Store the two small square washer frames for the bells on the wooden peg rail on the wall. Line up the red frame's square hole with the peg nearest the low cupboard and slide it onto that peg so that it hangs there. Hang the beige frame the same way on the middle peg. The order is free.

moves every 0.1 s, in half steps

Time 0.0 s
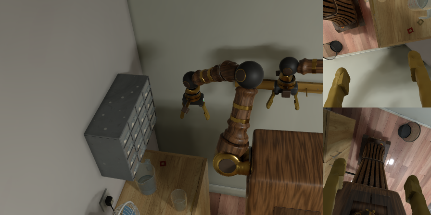C544 R598762506500600500598500480100e662697465 L505773514501600500402501521100e550681462

R501500496 L501500496
R499502496 L499502496
R499512496e494532520 L497512497e501528533
R499526496e494548520 L497526497e500542533
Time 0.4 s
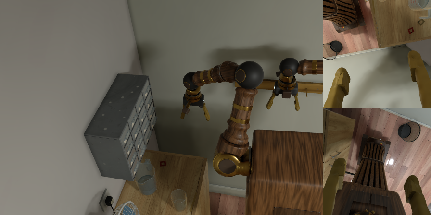C544 R598763506500600500598500480100e662698465 L505774514501600500402501521100e550681462

R497542497e494562520 L497540497e500558533
R497554497e495572522 L499554496e500564535
R499560496e497574523 L499560496e498568535
R499558496e497574521 L499558496e500568535
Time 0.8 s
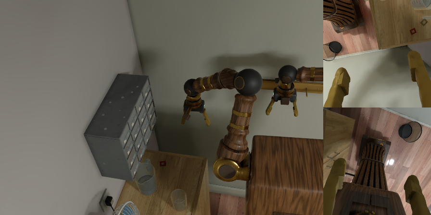C544 R598773506500600500598500480100e662706465 L505784514501600500402501521100e550689462

R499552496e496572519 L497552497e500566533
R499550496e496570519 L497550497e501566531
R499550496e496570519 L497548497e501566531
R499550496e496570519 L499550496e501566531
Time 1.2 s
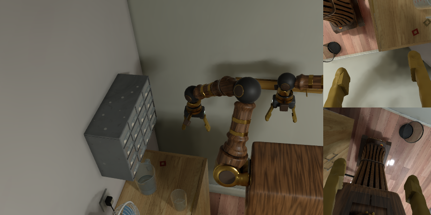C544 R598782506500600500598500480100e662715466 L504793514501600500402501521100e550698463

R499550496e496570519 L499548496e503566530
R499548496e496570517 L499548496e503566530
R499550496e496572519 L499550496e501566531
R499548496e496570517 L499550496e501566531
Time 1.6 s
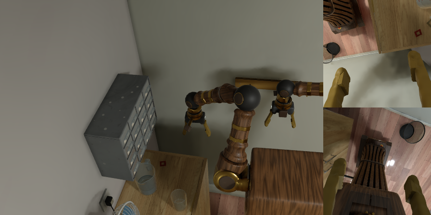C544 R598791506500600500598500480100e662724466 L505802514501600500402501521100e550707463

R499550496e496570517 L499550496e501566531
R499546496e496570517 L497546497e503566528
R499538496e495568515 L497536497e506564525
R499524496e495552515 L497522497e504550526
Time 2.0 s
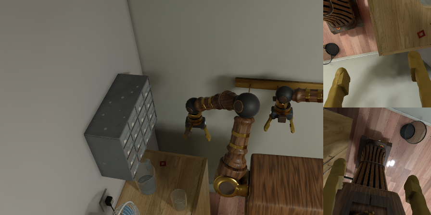C544 R598799506500600500598500480100e662733465 L504810514501600500402501521100e550716463

hold
hold
L499500496
hold
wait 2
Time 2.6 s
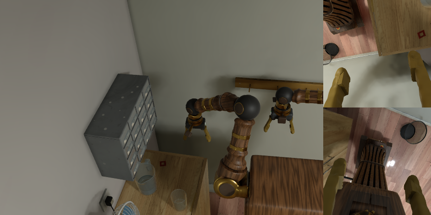C544 R598799506500600500598500480100e662735465 L504810514501600500402501521100e550718462

R509498494 L495506497500504500460
R522498491 L490514500499508502460
R550498484 L483532506497516505460
R574500481 L476548512496524507463
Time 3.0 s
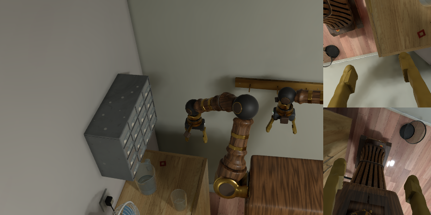C544 R601799505500600500598500480100e665735464 L503813514500600499403500525063e549719464

R599500475 L469564518492534510500
R614498471 L462574521491538512500
R624498469 L458578522491542512500e471552595
R624498469 L458580522493542512500e473558593
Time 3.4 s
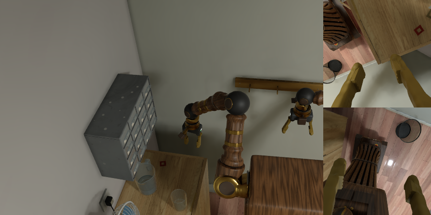C544 R620799502500600500598500480100e682737457 L497825518493600494411496545046e542723474

R616498471 L458580522493542512500
R603498474 L458582522493542512500
R577498480 L458582522491542512500
R552498486 L458582522491544512500
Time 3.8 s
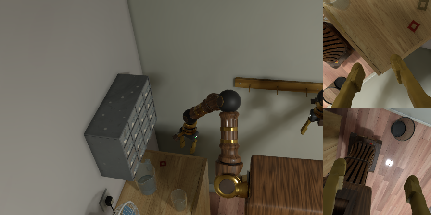C544 R637799498499600500598501480100e697741447 L491837522486599492423494563046e536730486

R526498490 L458580524493544512500
R511498493 L458580524493542512500
L458580524493542514500
L456580525493542514500
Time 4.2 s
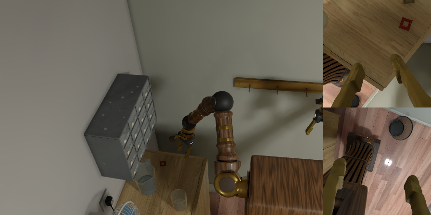C544 R642799497500600500598500480100e699742445 L483854527476597491445494583046e531740496

L454578523493542512500
L448572523493538512500
L438562523492534510500
L427552523494530510500
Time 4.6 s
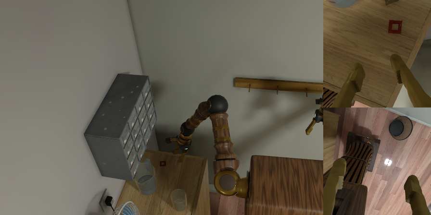C544 R642800497500600500598500480100e699742445 L475867532467594493466495594046e527752504

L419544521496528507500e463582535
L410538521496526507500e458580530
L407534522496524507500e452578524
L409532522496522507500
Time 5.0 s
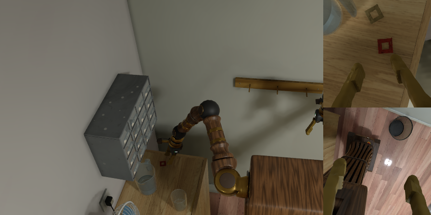C544 R642799497500600500598500480100e699742445 L460874536462592495482498598046e518762508

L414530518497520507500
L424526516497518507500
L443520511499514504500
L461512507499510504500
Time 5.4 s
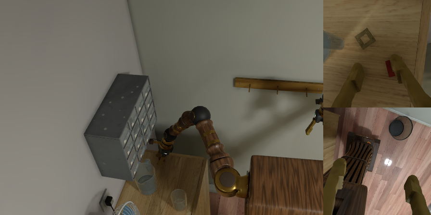C544 R642799497500600500598500480100e699742445 L447879539459591497492500600046e508770508

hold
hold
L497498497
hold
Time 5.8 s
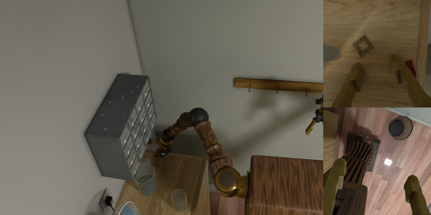C544 R642800497500600500598500480100e699742445 L445880540458591498495500600046e507772508

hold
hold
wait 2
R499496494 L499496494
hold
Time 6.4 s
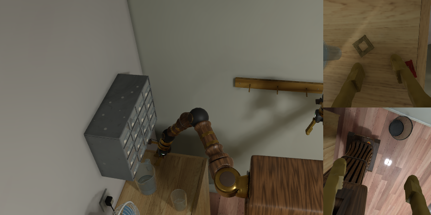C544 R642799497500600500598500480100e699742445 L445880540458591498495500600046e507772508

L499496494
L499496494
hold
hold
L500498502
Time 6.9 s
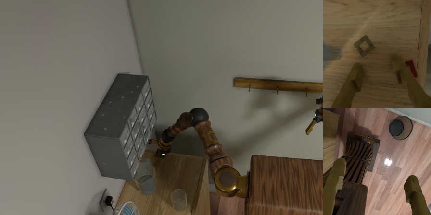C544 R642799497500600500598500480100e699742445 L444880540458591498495500600046e507772508

L500498510500498500500
L504498526500496500500
L505498538500494500500
L507498548500494500500
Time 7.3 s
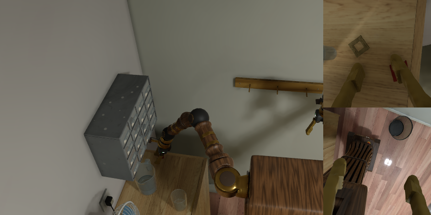C544 R642799497500600500598500480100e699742445 L445880544458591497493500600046e507774509

L507498548500494500500
L507498537
L506498525502496500500
hold
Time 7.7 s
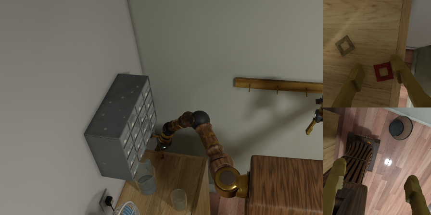C544 R642799497500600500598500480100e699742445 L446880551458591495490501599046e508779510

hold
hold
hold
L499498496500500500482
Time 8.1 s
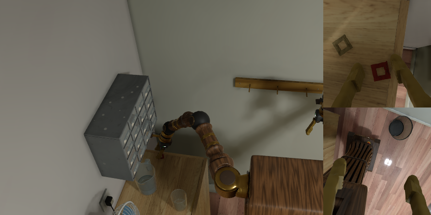C544 R642799497500600500598500480100e699742445 L446880552458591495489500599046e508779510

L499502496
L499508496500502500500
L499510496
L500510498
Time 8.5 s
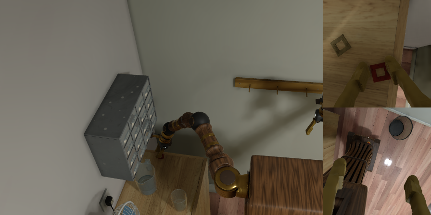C544 R642799497500600500598500480100e699742445 L446882552458591496490500599028e508780510

L500510498500502502500
L500510498
L499510496
L499510496
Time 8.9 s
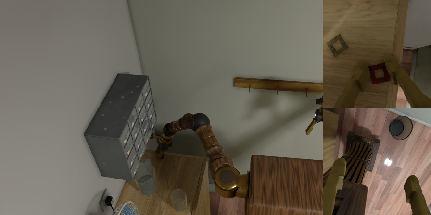C544 R642799497500600500598500480100e699742445 L446884553458590496490500600028e508783510

L499510494
L501512494
L501510496
L501510496
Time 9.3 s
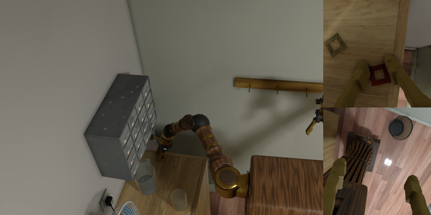C544 R642799497500600500598500480100e699742445 L446886553457590496490500600028e508784511

R499500496 L501496496
hold
R500500498
hold
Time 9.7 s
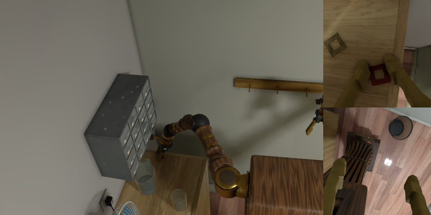C544 R642799497500600500598500480100e699742445 L446886553458590496490500600028e508784511

hold
hold
L499502496
L501506496
L508506492501502498500
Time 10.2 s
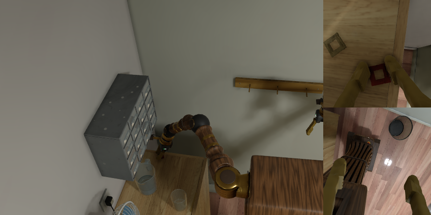C544 R642799497500600500598500480100e700742445 L446886553457590496491500600028e508785511

L518506488501504496500
L538508479502506489500
L555508471501510485500
L568508466500512484500
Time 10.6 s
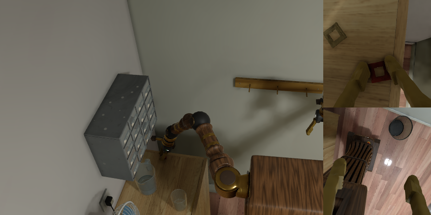C544 R642799497500600500598500480100e700742445 L452886550462593499495499600028e508780510

L575508462500514482500
L577508461497514480500
L579508461497516480500
L579508459497516480500
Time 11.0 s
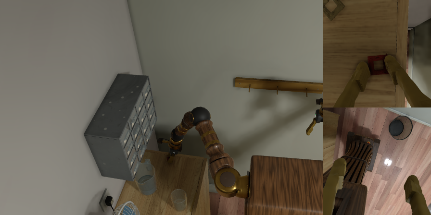C544 R642799497500600500598500480100e700742445 L465886545472596503503498600028e508771508

L577508459495516481500
L577508459495514481500
L579506459495514481500
L577506459495514481500
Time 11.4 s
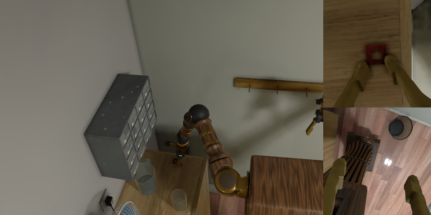C544 R642799497500600500598500480100e700742445 L478887539482598503512499599028e507765506

L579504461495516479500
L582504462495516481500
L584502464495514481500
L581502467496512482500
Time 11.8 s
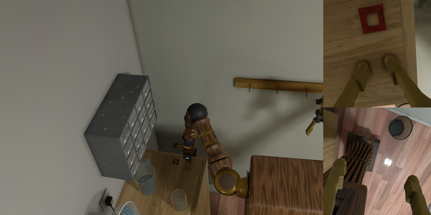C544 R642799497500600500598500480100e700742445 L491887534493600502521500598028e506761504

L578502471496510482500
L568502476497508486500
L559502480
L545502483499502496500
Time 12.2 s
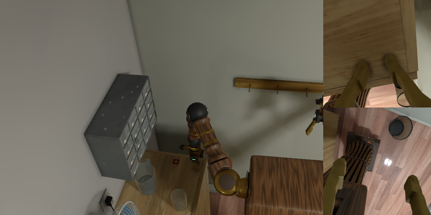C544 R642799497500600500598500480100e700742445 L501887531500600500525500597028e506759504

L530500489
hold
L505500497
hold
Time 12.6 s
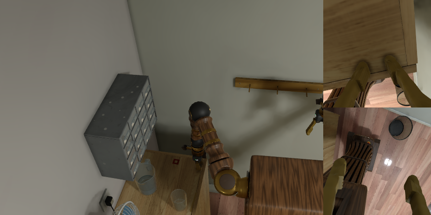C544 R642799497500600500598500480100e700742445 L505887530500600500526500597028e508759504

hold
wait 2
L497494497
L495486497e514508507
L480476501e507502503
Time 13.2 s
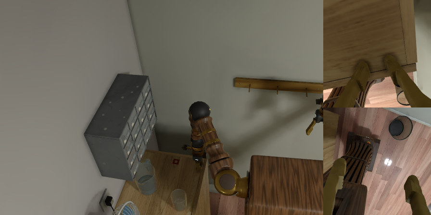C544 R642799497500600500598500480100e700742445 L505887530500600500525500597028e508758504

L464470502
L435476505500502500500
L414484508
L401492509
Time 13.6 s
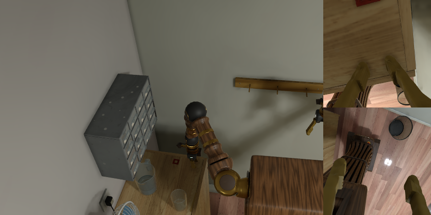C544 R642799497500600500598500480100e700742445 L496883531500600500526500597028e503756501

L402494511500502500500
L419496507
L441496504
L467498500
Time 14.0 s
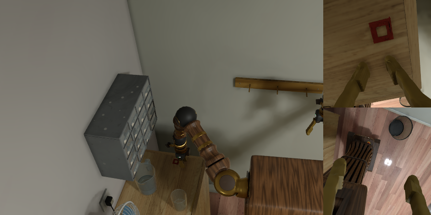C544 R642799497500600500598500480100e700742445 L482882533501600500527500596028e493759497

hold
L495498497
hold
hold
L485500508
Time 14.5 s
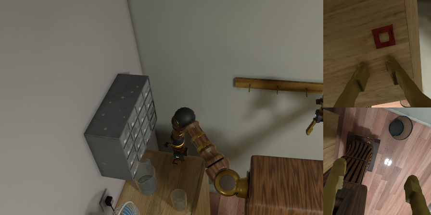C544 R642799497500600500598500480100e700742445 L480882533501600500527500596028e492759497

L470500521
L454502533500500502500
L448504539
L451508536
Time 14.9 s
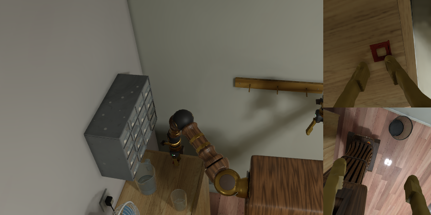C544 R642799497500600500598500480100e700742445 L474883538500600500527500596028e489763497

L458510530
L473514517
L487514505
L496512499
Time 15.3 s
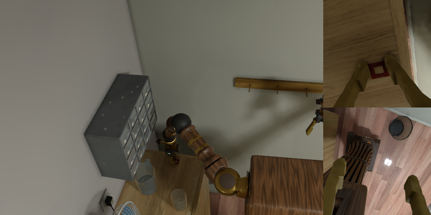C544 R642799497500600500598500480100e700742445 L468886542500600500527500596028e487769498

L500508498502500501500
L505504495
L517502492
L534504486
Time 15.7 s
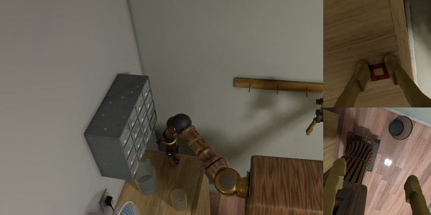C544 R642799497500600500598500480100e700742445 L469887542499600500527500596028e487769498

L549504482e543506527
L560504478e550504529
L564504477
L566504476
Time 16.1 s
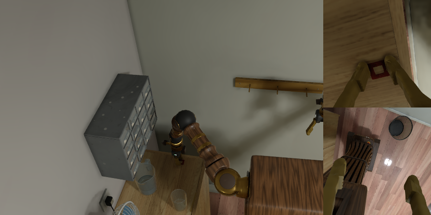C544 R642799497500600500598500480100e699742445 L478887540499600501527500596028e493766500

L568504476
L568504476
L568504476
L568504474
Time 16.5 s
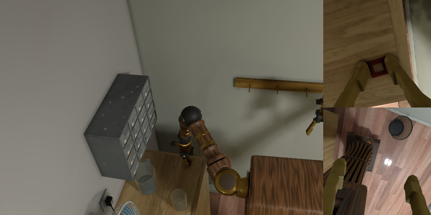C544 R642799497500600500598500480100e699742445 L489887537499600501527500596028e500762502

L568504474
L566504474
L562504477
L557504478
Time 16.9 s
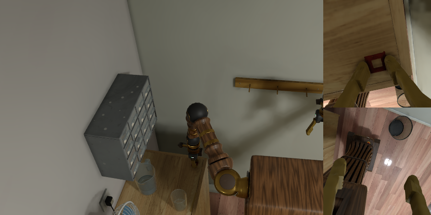C544 R642799497500600500598500480100e699742445 L500887534499600501527499596028e507760504

L547504483
L536504485
L524504488
hold
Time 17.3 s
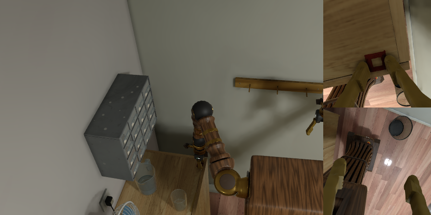C544 R642799497500600500598500480100e699742445 L507887532499600501527499596028e512759505

hold
hold
hold
L506504492
L512504491
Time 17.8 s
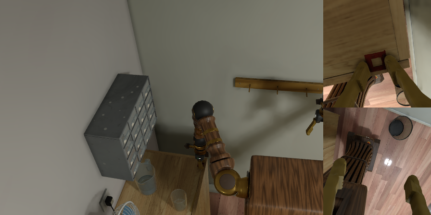C544 R642799497500600500598500480100e700742445 L508887532499600501527499596028e512759505

L520504489
L524506488
L524506488
L520504489
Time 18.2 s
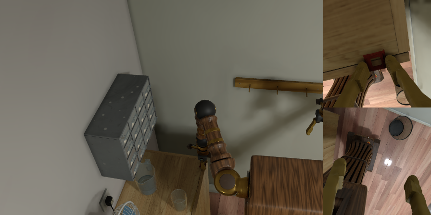C544 R642799497500600500598500480100e700742445 L512887531499600501527499596030e515759506

L513496493
L505490495
L500488498500500500496
hold
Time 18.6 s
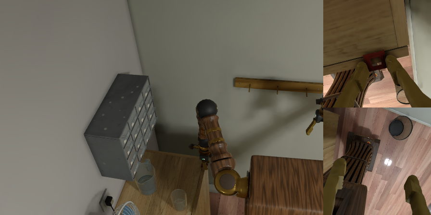C544 R642799497500600500598500480100e700742445 L514887530499600500527500596031e516758505

hold
hold
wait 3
L499498496500500500515
hold
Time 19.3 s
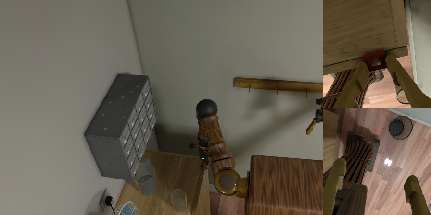C544 R642799497500600500598500480100e700742445 L514886530499600500527500596031e516757505

hold
hold
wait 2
L500498498
L509500496
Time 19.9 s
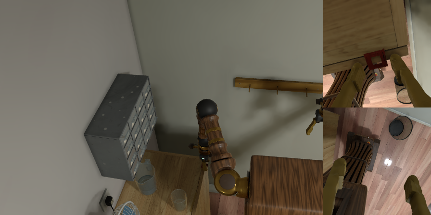C544 R642799497500600500598500480100e700742445 L514886530499600500527500596046e516757505

L519504493
L520512491500500498500
L517520492
L509524494
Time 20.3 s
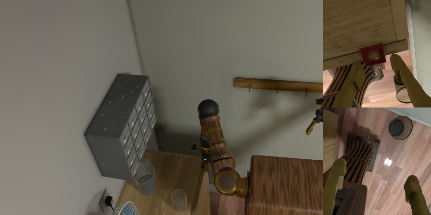C544 R642799497500600500598500480100e700742445 L517889529500600500527500596046e518759506

L503524495
hold
hold
hold
hold
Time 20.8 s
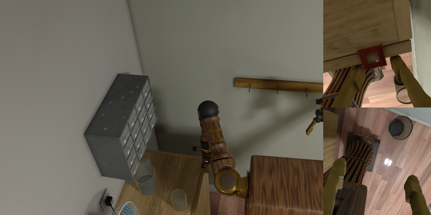C544 R642799497500600500598500480100e700742445 L517891529500600500527500596046e518762507

L500500498500500500481
hold
hold
hold
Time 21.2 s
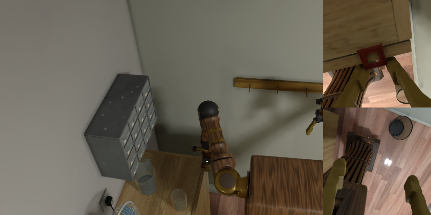C544 R642799497500600500598500480100e700742445 L517892529500600500527500596029e518762507

L497498497
hold
L497498497500500500497
hold
L499494496
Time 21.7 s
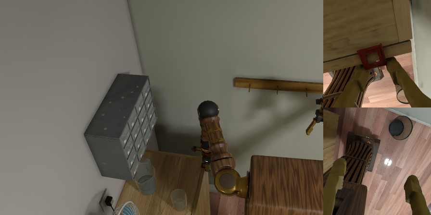C544 R642799497500600500598500480100e700742445 L517891529500600500527500596029e518762507

L501488496
L505474497502500500500
L512458499506500499500
L524440507514500497500
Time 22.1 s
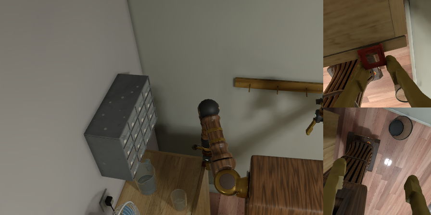C544 R642799497500600500598500480100e700742445 L519887529501600502527498596029e518758506

L536426514521502493500
L547418524529502491500
L557414532536502487500
L562412535542502486500
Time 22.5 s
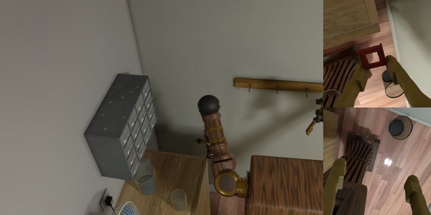C544 R642799497500600500598500480100e699742445 L527873534506598519527480594029e518747500

L566410538544502486500
L566408538544502486500e491466471
L566408538543502484500e488472476
L564408538543502484500e489480480
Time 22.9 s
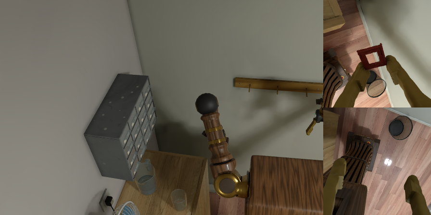C544 R642799497500600500598500480100e700742445 L539857541515589544525454585029e516737492

L564408538545502483500
L566408538546504485500
L566406538546504485500
L566406538546502485500
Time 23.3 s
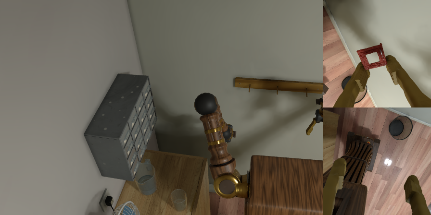C544 R642799497500600500598500480100e700742445 L550842549523572565522431569029e515732487

L566406536543502484500e512502505
L566406536543502484500e513508511
L566406536545502483500
L564406536546504485500
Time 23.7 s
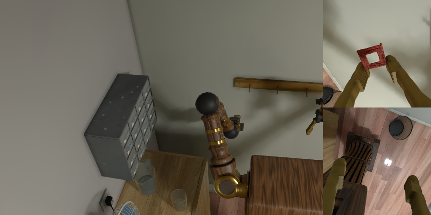C544 R642799497500600500598500480100e700742445 L560828555528554579516416551029e516730485

L566404534546504485500
L566404534545504483500e531518526
L566404534545502483500e534522529
L562410537543502484500e537528534
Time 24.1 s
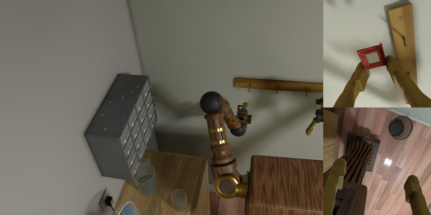C544 R642799497500600500598500480100e700742445 L573810562534525591508403524029e520730485

L559420540538502487500e539530536
L552436545530502489500e538534538
L540456548521502493500e532536540
L527476543513500495500
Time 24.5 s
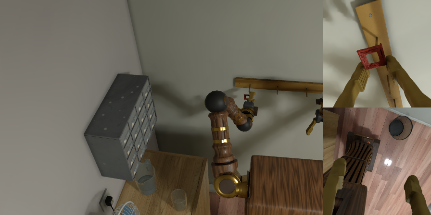C544 R642799497500600500598500480100e700742445 L581800571535508593502400507029e525732488

L516490533
L508496519
L504498507
L500498500
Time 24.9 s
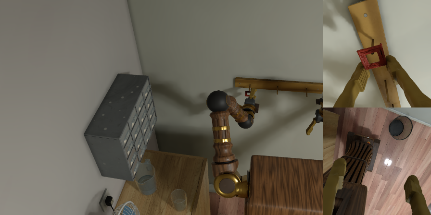C544 R642799497500600500598500480100e700742445 L583799575535506593501400505029e527734490

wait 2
L500500502
L502500510
L505502521500502502500
L507500531
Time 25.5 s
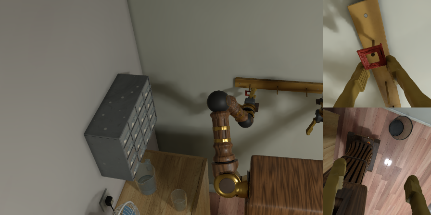C544 R642799497500600500598500480100e700742445 L583799576535506593501400505029e528735491

L510502535
L511502537500500500500
L512504534
L509504531e515544536
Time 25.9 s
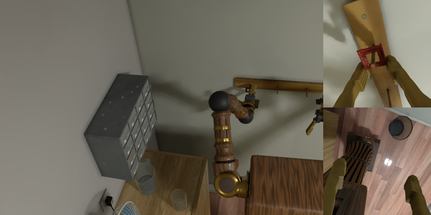C544 R642799497500600500598500480100e700742445 L585800584536506593502400505029e530737494

L507506523
L504504516
L501504506
hold
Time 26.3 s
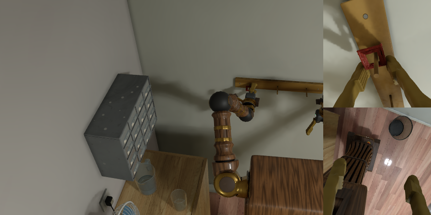C544 R642799497500600500598500480100e700742445 L586801587536506593502400505029e530740496

hold
hold
L499498496500500500517
hold
hold
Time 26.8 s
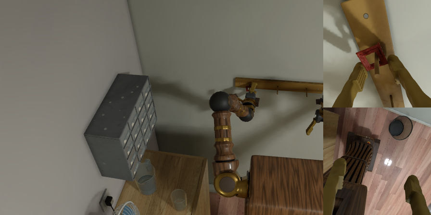C544 R642799497500600500598500480100e700742445 L586802587536506593502400506046e530740496

hold
hold
hold
L499498494
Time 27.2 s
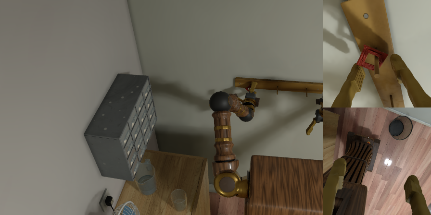C544 R642799497500600500598500480100e700742445 L586801587536506593502400506046e531740496

L495498489
L493496477
L489494462
L483496444498500500500
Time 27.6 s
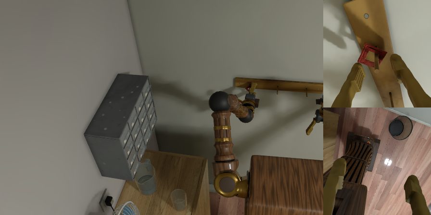C544 R642799497500600500598500480100e700742445 L585801585536506593502400506046e530739495

L475500430496498501500
L464508424490496500500e481490490
L452520425480494503500
L439536432470492503500
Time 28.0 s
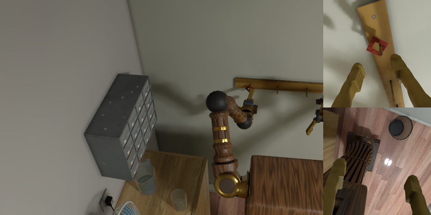C544 R642800497500600500598500480100e700742445 L580803573534511593503401511046e526734490

L430548440462492505500
L424556448456490506500
L423558452452490507500
L421560453452488507500e476490485
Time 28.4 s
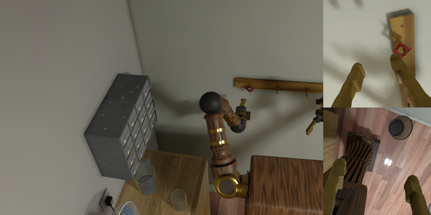C544 R642799497500600500598500480100e700742445 L568812564529534589505406535046e519729483

L421560451452488507500e483494488
L421560451452488507500e491494490
L421558451452488507500e503494493
L421558451450488508500e512496499
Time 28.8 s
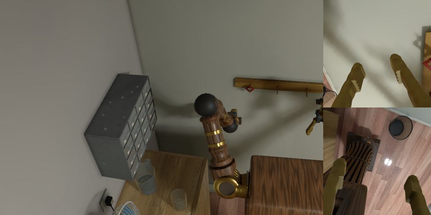C544 R642799497500600500598500480100e700742445 L554822556521559578505420560046e514725477

L420556449451488510500e522498505
L421556451453488509500e529502512
L420556449453488509500
L420556449452488507500
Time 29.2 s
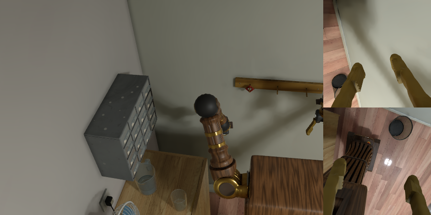C544 R642800497500600500598500480100e700742445 L541832548514580559503440580046e515723475

L418556449452488507500
L418556449452488507500
L420556447453488509500
L420556449453488509500
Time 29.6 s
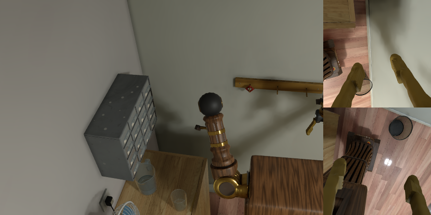C544 R642799497500600500598500480100e700742445 L528842539508593535499465594046e519725478

L420554449453488509500
L419552451455486511500
L419548460459486516500
L419542470466484522500
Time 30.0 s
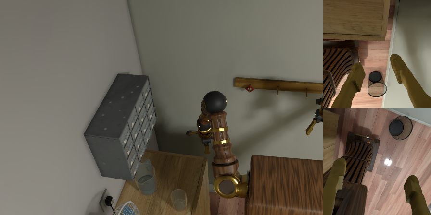C544 R642799497500600500598500480100e700742445 L514852532500600509493491599046e524730486

L418534484472484529500
L417528497480484538500
L417524505485484542500e598594567
L418520509488484544500e597604563
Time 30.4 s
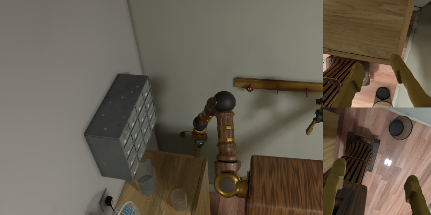C544 R642799497500600500598500480100e700742445 L500858530481598494484503599046e536740495

L418518511490484545500
L418518511490484545500
L418520511488484546500
L418520509488484546500
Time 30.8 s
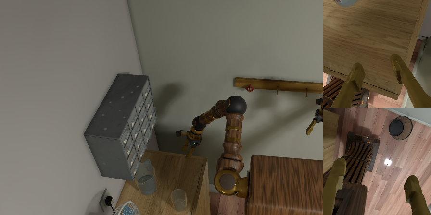C544 R642799497500600500598500480100e700742445 L486861532458589483473505596046e548756503

L416522510490486544500
L414526508493486539500
L409530507493488532500
L405536506494492526500
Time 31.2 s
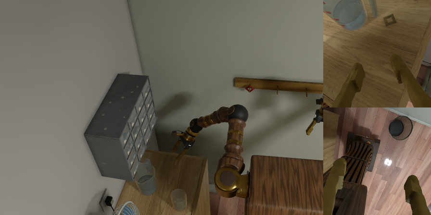C544 R642799497500600500598500480100e700742445 L472866535440576474463503593046e550775509

L402542504495494522500
Re491508523 L400546503496494517500e433614520
L400548501497496515500
L404546502497496515500
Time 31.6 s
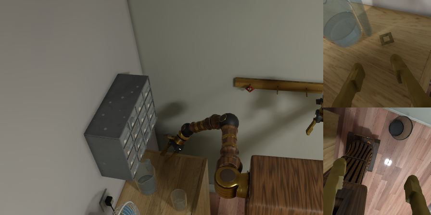C544 R642799497500600500598500480100e700742445 L455874536433567469459502591046e540791513

L414540500499496513500
L430532500498496511500
L450522497500498508500
L469512497
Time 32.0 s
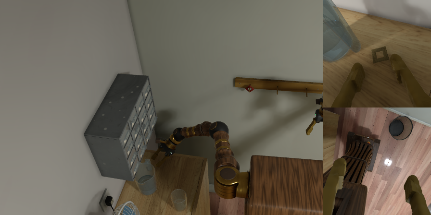C544 R642799497500600500598500480100e700742445 L442880536430562466457501590046e529803513

hold
hold
hold
hold
L501498494500500500460
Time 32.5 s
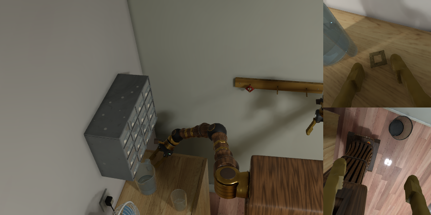C544 R642799497500600500598500480100e699742445 L440881537429562466457500590046e528804513

hold
hold
hold
hold
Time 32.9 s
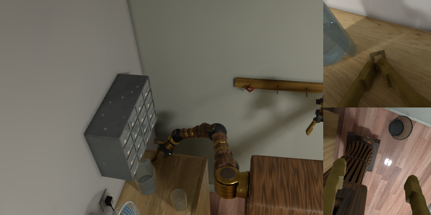C544 R642799497500600500598500480100e699742445 L440881536429561466457500590002e528804513

hold
L495498495
L484500492
L472504486
L463506482
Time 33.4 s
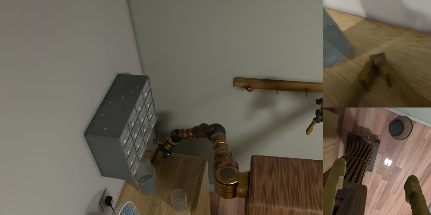C544 R642799497500600500598500480100e699742445 L438882536429561466457500590002e526805512

L459506481
L456506480
L459506481
L461506482
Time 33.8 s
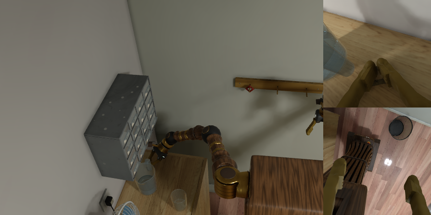C544 R642799497500600500598500480100e699742445 L430883533429561466457500590002e520807512

L469508483
L478508487
L487508489
L494508493
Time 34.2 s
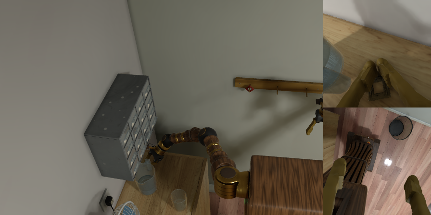C544 R642799497500600500598500480100e699742445 L426885532429561466457500590002e516809511

L503506495502502500500
L510502500502506500500
L520500506503512495500
L530500515504522489500
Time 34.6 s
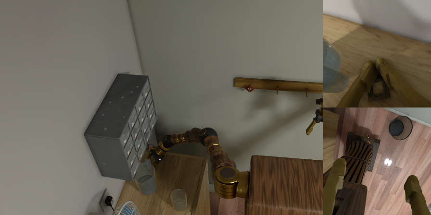C544 R642799497500600500598500480100e699742445 L427886532428562468460500591002e518808511

L540502519506528480500
L544502520508534473500
L548502520507536470500
L547502516507536468500
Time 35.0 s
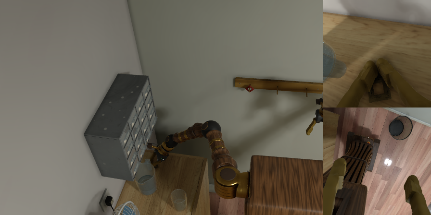C544 R642799497500600500598500480100e699742445 L434886536433572484477500597002e521797513

L548502513505534468500
L552502512505534468500
L554502510502534467500
L553502508500536467500
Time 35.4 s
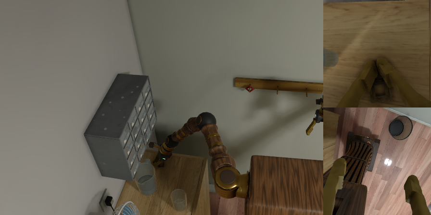C544 R642799497500600500598500480100e699742445 L442887539446584499497500600002e514782512

L552502504497536468500
L551502500497536468500
L554502495494532466500
L559502490494526465500e443484476
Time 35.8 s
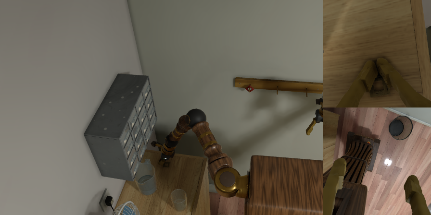C544 R642799497500600500598500480100e699742445 L451887540464593507519500598002e502771506

L562502485491518461500
L567502480490510457500
L565502479488504460500
L560502478489502463500
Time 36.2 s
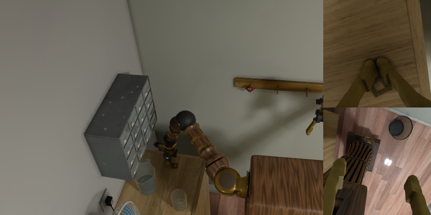C544 R642799497500600500598500480100e700742445 L462888538488599504527500596002e491767500

L547502481492500473500
L532500486
L518498490
L508492492500500498500
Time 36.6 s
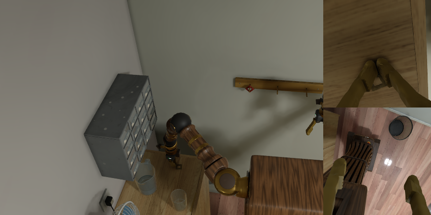C544 R642799497500600500598500480100e700742445 L469888536500600500527500596002e487767498

L501488496
L497484497
L497486497
hold
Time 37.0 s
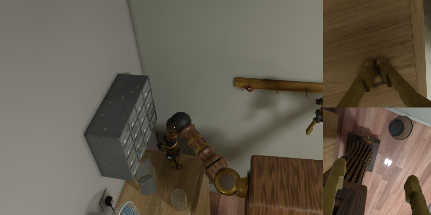C544 R642799497500600500598500480100e699742445 L469886536500600500527500596002e487766497

hold
hold
L497496497
hold
hold
L497496497
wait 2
L500496492500492500526
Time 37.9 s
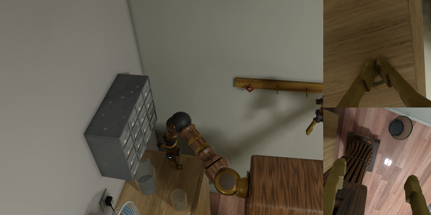C544 R642799497500600500598500480100e699742445 L469886536500600500527500596002e487765497

L505496488500484500500
L508494484500474500500
L511494479500470500500
L513496478500472500500
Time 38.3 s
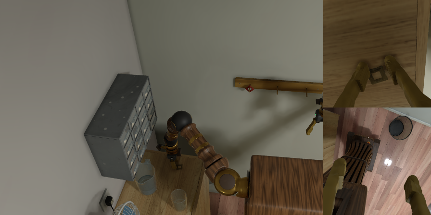C544 R642799497500600500598500480100e699742445 L471885534500600500514500599028e488764497

L514500482500478500500
L509504488500486500500
L504508493
L501508496
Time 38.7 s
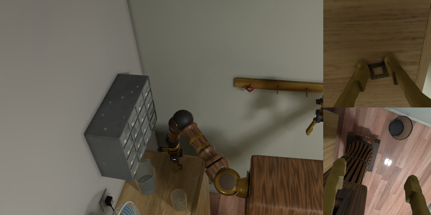C544 R642799497500600500598500480100e699742445 L473886532500600500504500600028e489763498

L500506498
L505504497500502500500
L516502496502506500500
L532502495502512500500
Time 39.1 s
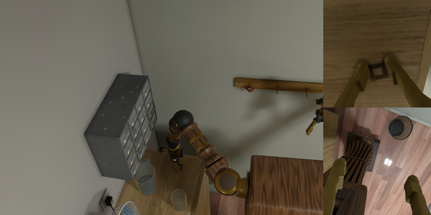C544 R642799497500600500598500480100e699742445 L473887532500600500505500600028e490764498

L548502493502518500500
L559504490500522500500
L563504489500524500500
L567504486500522500500
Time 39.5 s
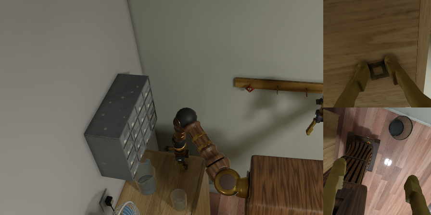C544 R642799497500600500598500480100e699742445 L482887532500600500517500599028e494762500

L566502484500520500500
L565502481500514500500
L565502479
L565502479
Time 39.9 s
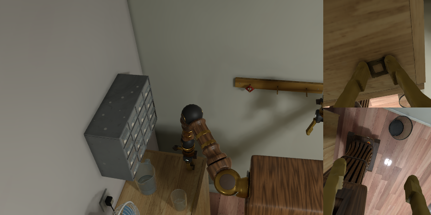C544 R642799497500600500598500480100e699742445 L493887529500600500526500597028e501759502

L561502479
L557502480500502498500
L549502482
L536502485
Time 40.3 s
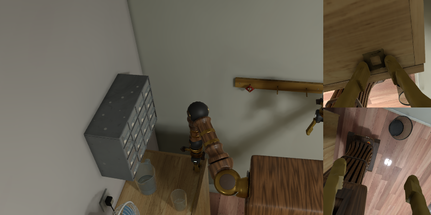C544 R642799497500600500598500480100e699742445 L503887527500600500526500596028e507758503

L522502489500500500500
hold
hold
hold
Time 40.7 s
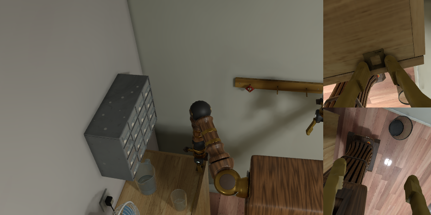C544 R642799497500600500598500480100e699742445 L506887526500600500526500596028e509757504

hold
L507502494
L513502493
L520502491
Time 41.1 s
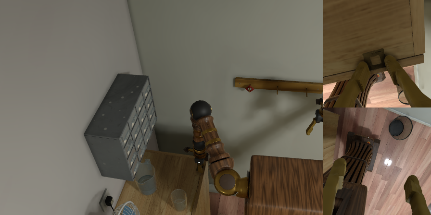C544 R642799497500600500598500480100e700742445 L507887525500600500526500596028e510757504

L524502490
L522502491
L519502492
L513496493
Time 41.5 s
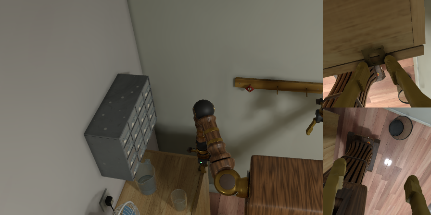C544 R642799497500600500598500480100e699742445 L511887524500600500526500596028e513757505

L507490496
L501488498
hold
hold
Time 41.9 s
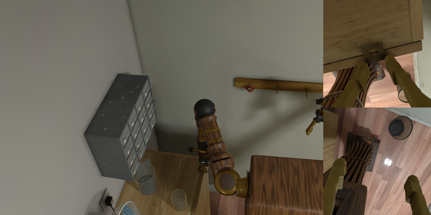C544 R642799497500600500598500480100e699742445 L513886524500600500526500596028e514756504

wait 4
L500500498
hold
hold
L497500497
hold
hold
L489496498
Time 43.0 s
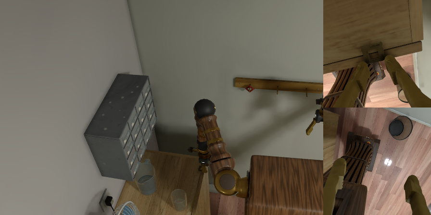C544 R642799497500600500598500480100e700742445 L512886524500600500526500596028e514756504

L482494502500502500500
L472494504500504500500
L466498506500506500500
L472502504
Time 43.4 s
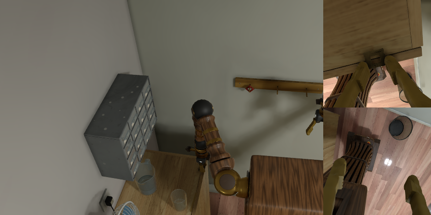C544 R642799497500600500598500480100e700742445 L509886525500600500528500596028e511756504

L484508504
L494510499
L500510498
L503506495
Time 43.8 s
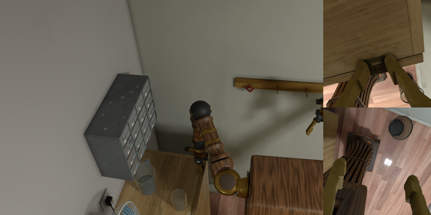C544 R642799497500600500598500480100e700742445 L507887526500600500529500596028e509758504

L509506494500496500500
L515506492
L519506492500496500500
L515500492
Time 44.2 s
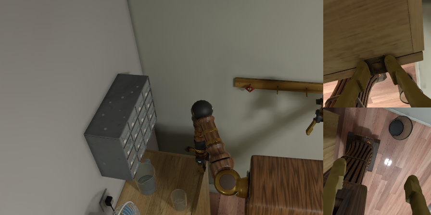C544 R642799497500600500598500480100e700742445 L509887526500600500528500596028e511757504

L509496494
L503494495
L499494496
hold
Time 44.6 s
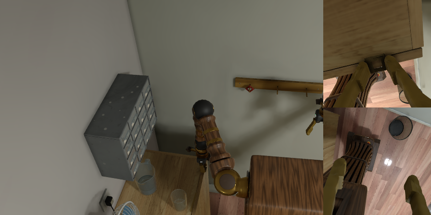C544 R642799497500600500598500480100e699742445 L510887525500600500527500596028e512757504

hold
hold
L499498496500498500518
hold
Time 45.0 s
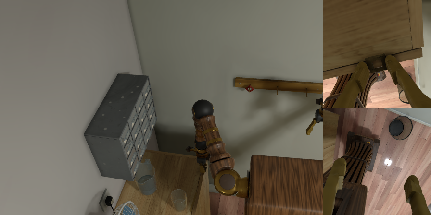C544 R642799497500600500598500480100e699742445 L510886525500600500527500596037e512757504

hold
hold
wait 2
L505500497
L519500493
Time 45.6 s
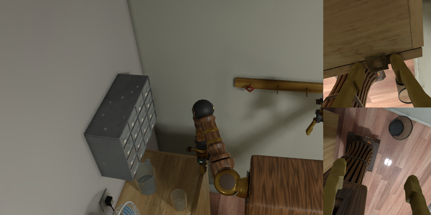C544 R642799497500600500598500480100e700742445 L510886525500600500526500596046e512757504

L529506491502500500500
L533514490
L525522492
L513526495
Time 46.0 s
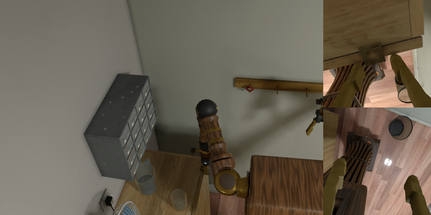C544 R642799497500600500598500480100e699742445 L515889524500600500526500596046e516758506

L503524495
hold
L499504496
hold
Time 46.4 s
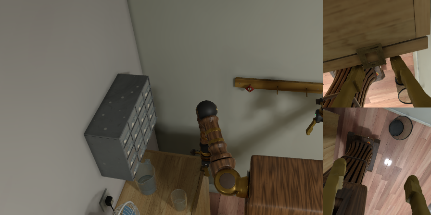C544 R642799497500600500598500480100e700742445 L516891524500600500526500596046e516761507

hold
hold
L498498499500500500479
hold
hold
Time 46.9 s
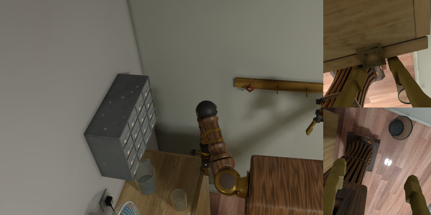C544 R642799497500600500598500480100e700742445 L516892524500600500526500596030e516761507

hold
hold
L497498497500500500495
hold
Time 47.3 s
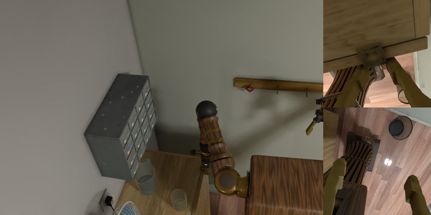C544 R642799497500600500598500480100e700742445 L516892524500600500526500596029e516761507

hold
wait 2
L500496498
L499490496
L499486496
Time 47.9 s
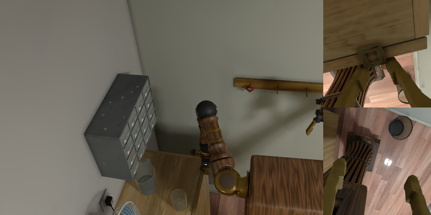C544 R642799497500600500598500480100e700742445 L516891524500600500526500596029e516760507

L499484496
L497486497
hold
hold
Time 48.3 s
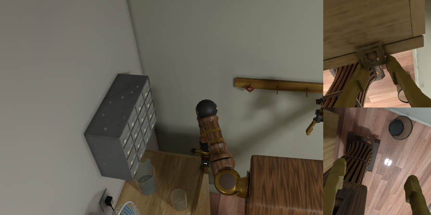C544 R642799497500600500598500480100e699742445 L516889524500600500526500596029e516758506

L499498496
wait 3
L501492498
L506482499502500500500
L518464500508500498500
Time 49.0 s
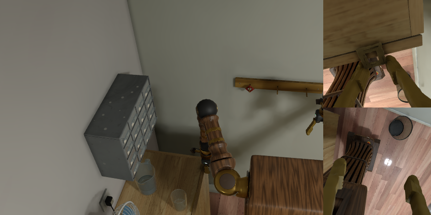C544 R642799497500600500598500480100e699742445 L516888524500600500526500596029e516757505

L536446504514500497500
L559430513523500493500
L577422521531502491500
L589416528536502487500
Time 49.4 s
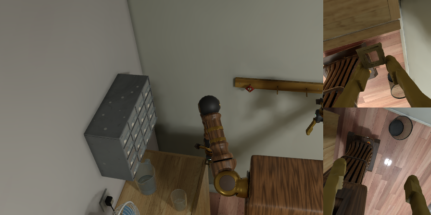C544 R642799497500600500598500480100e699742445 L525877527504599512526487596029e519748501

L596414531540502486500e524454470
L600414534541502484500e520460471
L600414532542504486500e523468474
L600414532544504486500e532472478
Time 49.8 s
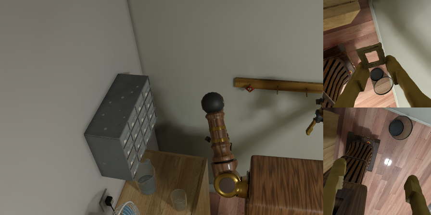C544 R642800497500600500598500480100e699742445 L540865532510594532526466591029e523738493

L602412531544502486500
L602412531543502484500
L602412531543502484500
L602412531543504484500
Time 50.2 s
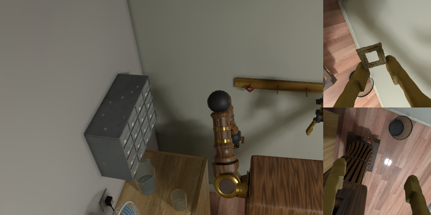C544 R642799497500600500598500480100e699742445 L559848539519580557523440576029e529731487

L602412531544504486500e553496492
L602410531544504486500
L602410531543502484500
L601408530543502484500
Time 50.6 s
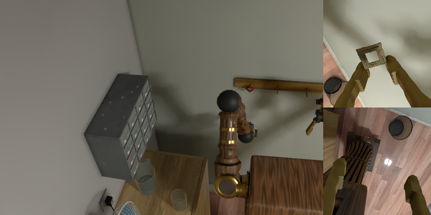C544 R642799497500600500598500480100e699742445 L577833545526561575518421558029e539728483

L601408530543502484500
L601408530544504486500e564518501
L601408530544504486500e563522506
L601410528544504486500e563528508
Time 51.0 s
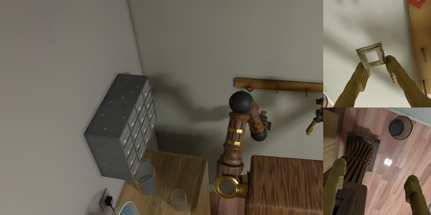C544 R642799497500600500598500480100e699742445 L594817551531537587512407536029e550728479

L601412528544502486500e560534512
L594420531540502486500e540542530
L583430538534502488500e527546543
L562450543524502490500e519548547
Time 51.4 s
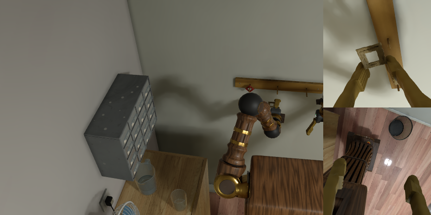C544 R642799497500600500598500480100e699742445 L611803557534514593505401513029e557731479

L544468545515502494500e518546543
L527484537e513540538
L514492525
L505496513502500500500
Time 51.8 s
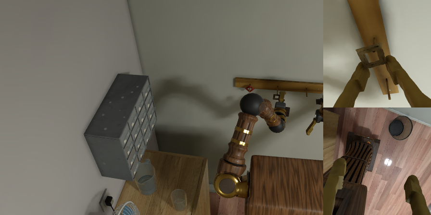C544 R642799497500600500598500480100e699742445 L617800565535506593502400506029e559734482

hold
hold
hold
hold
L500498502500500498500
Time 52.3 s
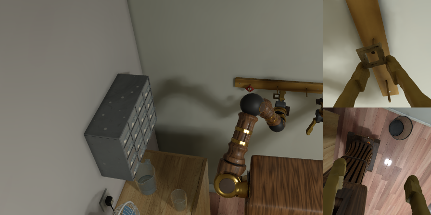C544 R642799497500600500598500480100e699742445 L617800566535506593502400505029e560735483

L502498510
L507498521500502498500
L509500529
L510500535
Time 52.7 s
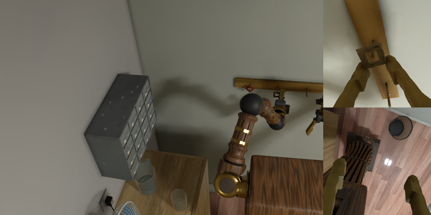C544 R642799497500600500598500480100e699742445 L618800569536506593501400506029e560736484

L511502537
L510504533
L509506529
L507506521
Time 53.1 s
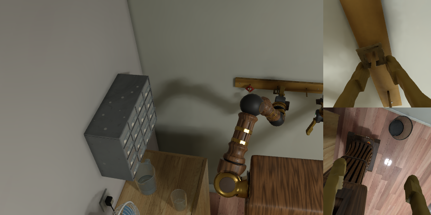C544 R642799497500600500598500480100e699742445 L620801576536506593501400506029e561740487

L505504513
hold
L500500500
hold
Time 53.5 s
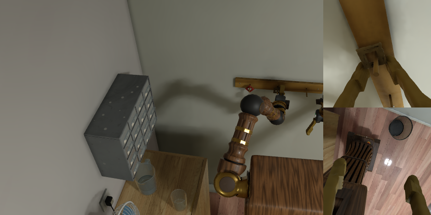C544 R642799497500600500598500480100e699742445 L620801578536506593501400506029e561741488

hold
hold
L499498496500500500517
hold
hold
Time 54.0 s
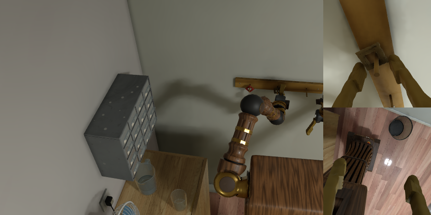C544 R642799497500600500598500480100e699742445 L620802578536506593501400506046e561741488

hold
hold
hold
L499498494
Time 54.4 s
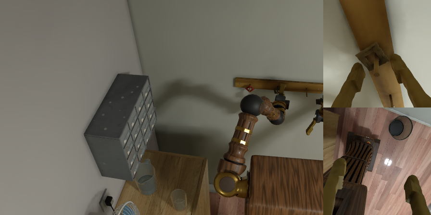C544 R642799497500600500598500480100e699742445 L620802578536506593501400506046e561741488

L498498490
L496496482
L492496473e495514514
L488494460e494508510
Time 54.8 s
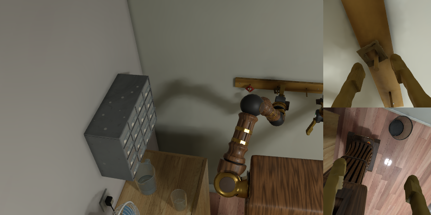C544 R642800497500600500598500480100e699742445 L620801576536506593502400506046e561740488

L484494448
L483494436
L479492427
L479494421
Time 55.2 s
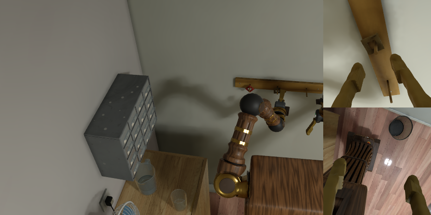C544 R642799497500600500598500480100e699742445 L617801565536506593502400506046e560736484

L478494425
L483496436e498498499
L487496454
L491498471
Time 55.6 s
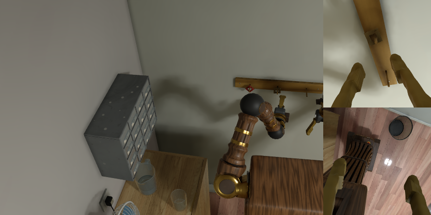C544 R642799497500600500598500480100e699742445 L614800555536506593502400506046e559732479

L496496484
hold
hold
hold
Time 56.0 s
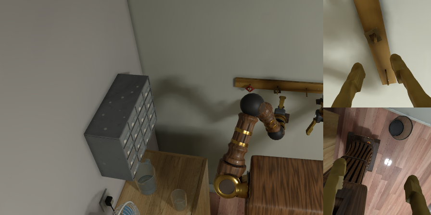C544 R642799497500600500598500480100e699742445 L614800554536506593502400506046e559731479

hold
hold
hold
L501498496
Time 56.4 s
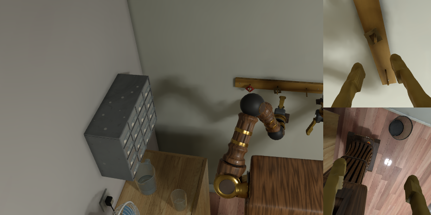C544 R642799497500600500598500480100e699742445 L614800554536506593502400506046e559731479

hold
hold
hold
hold
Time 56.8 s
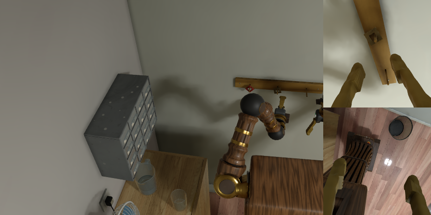C544 R642799497500600500598500480100e699742445 L614800554536506593502400506046e559731478

hold
hold
hold
hold
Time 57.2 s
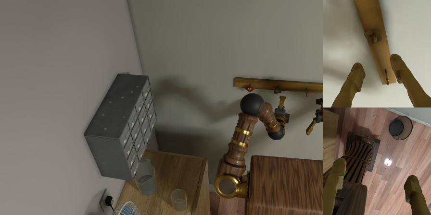C544 R642799497500600500598500480100e699742445 L614800554536506593502400506046e559731478

hold
hold
hold
hold
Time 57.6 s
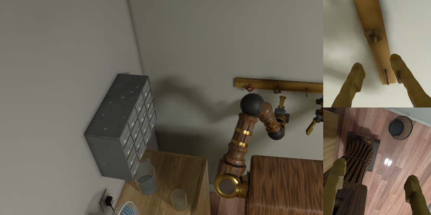C544 R642799497500600500598500480100e699742445 L614800554536506593502400506046e559731478

hold
hold
hold
hold
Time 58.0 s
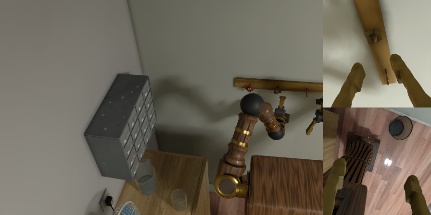C544 R642799497500600500598500480100e699742445 L614800554536506593502400506046e559731478

done
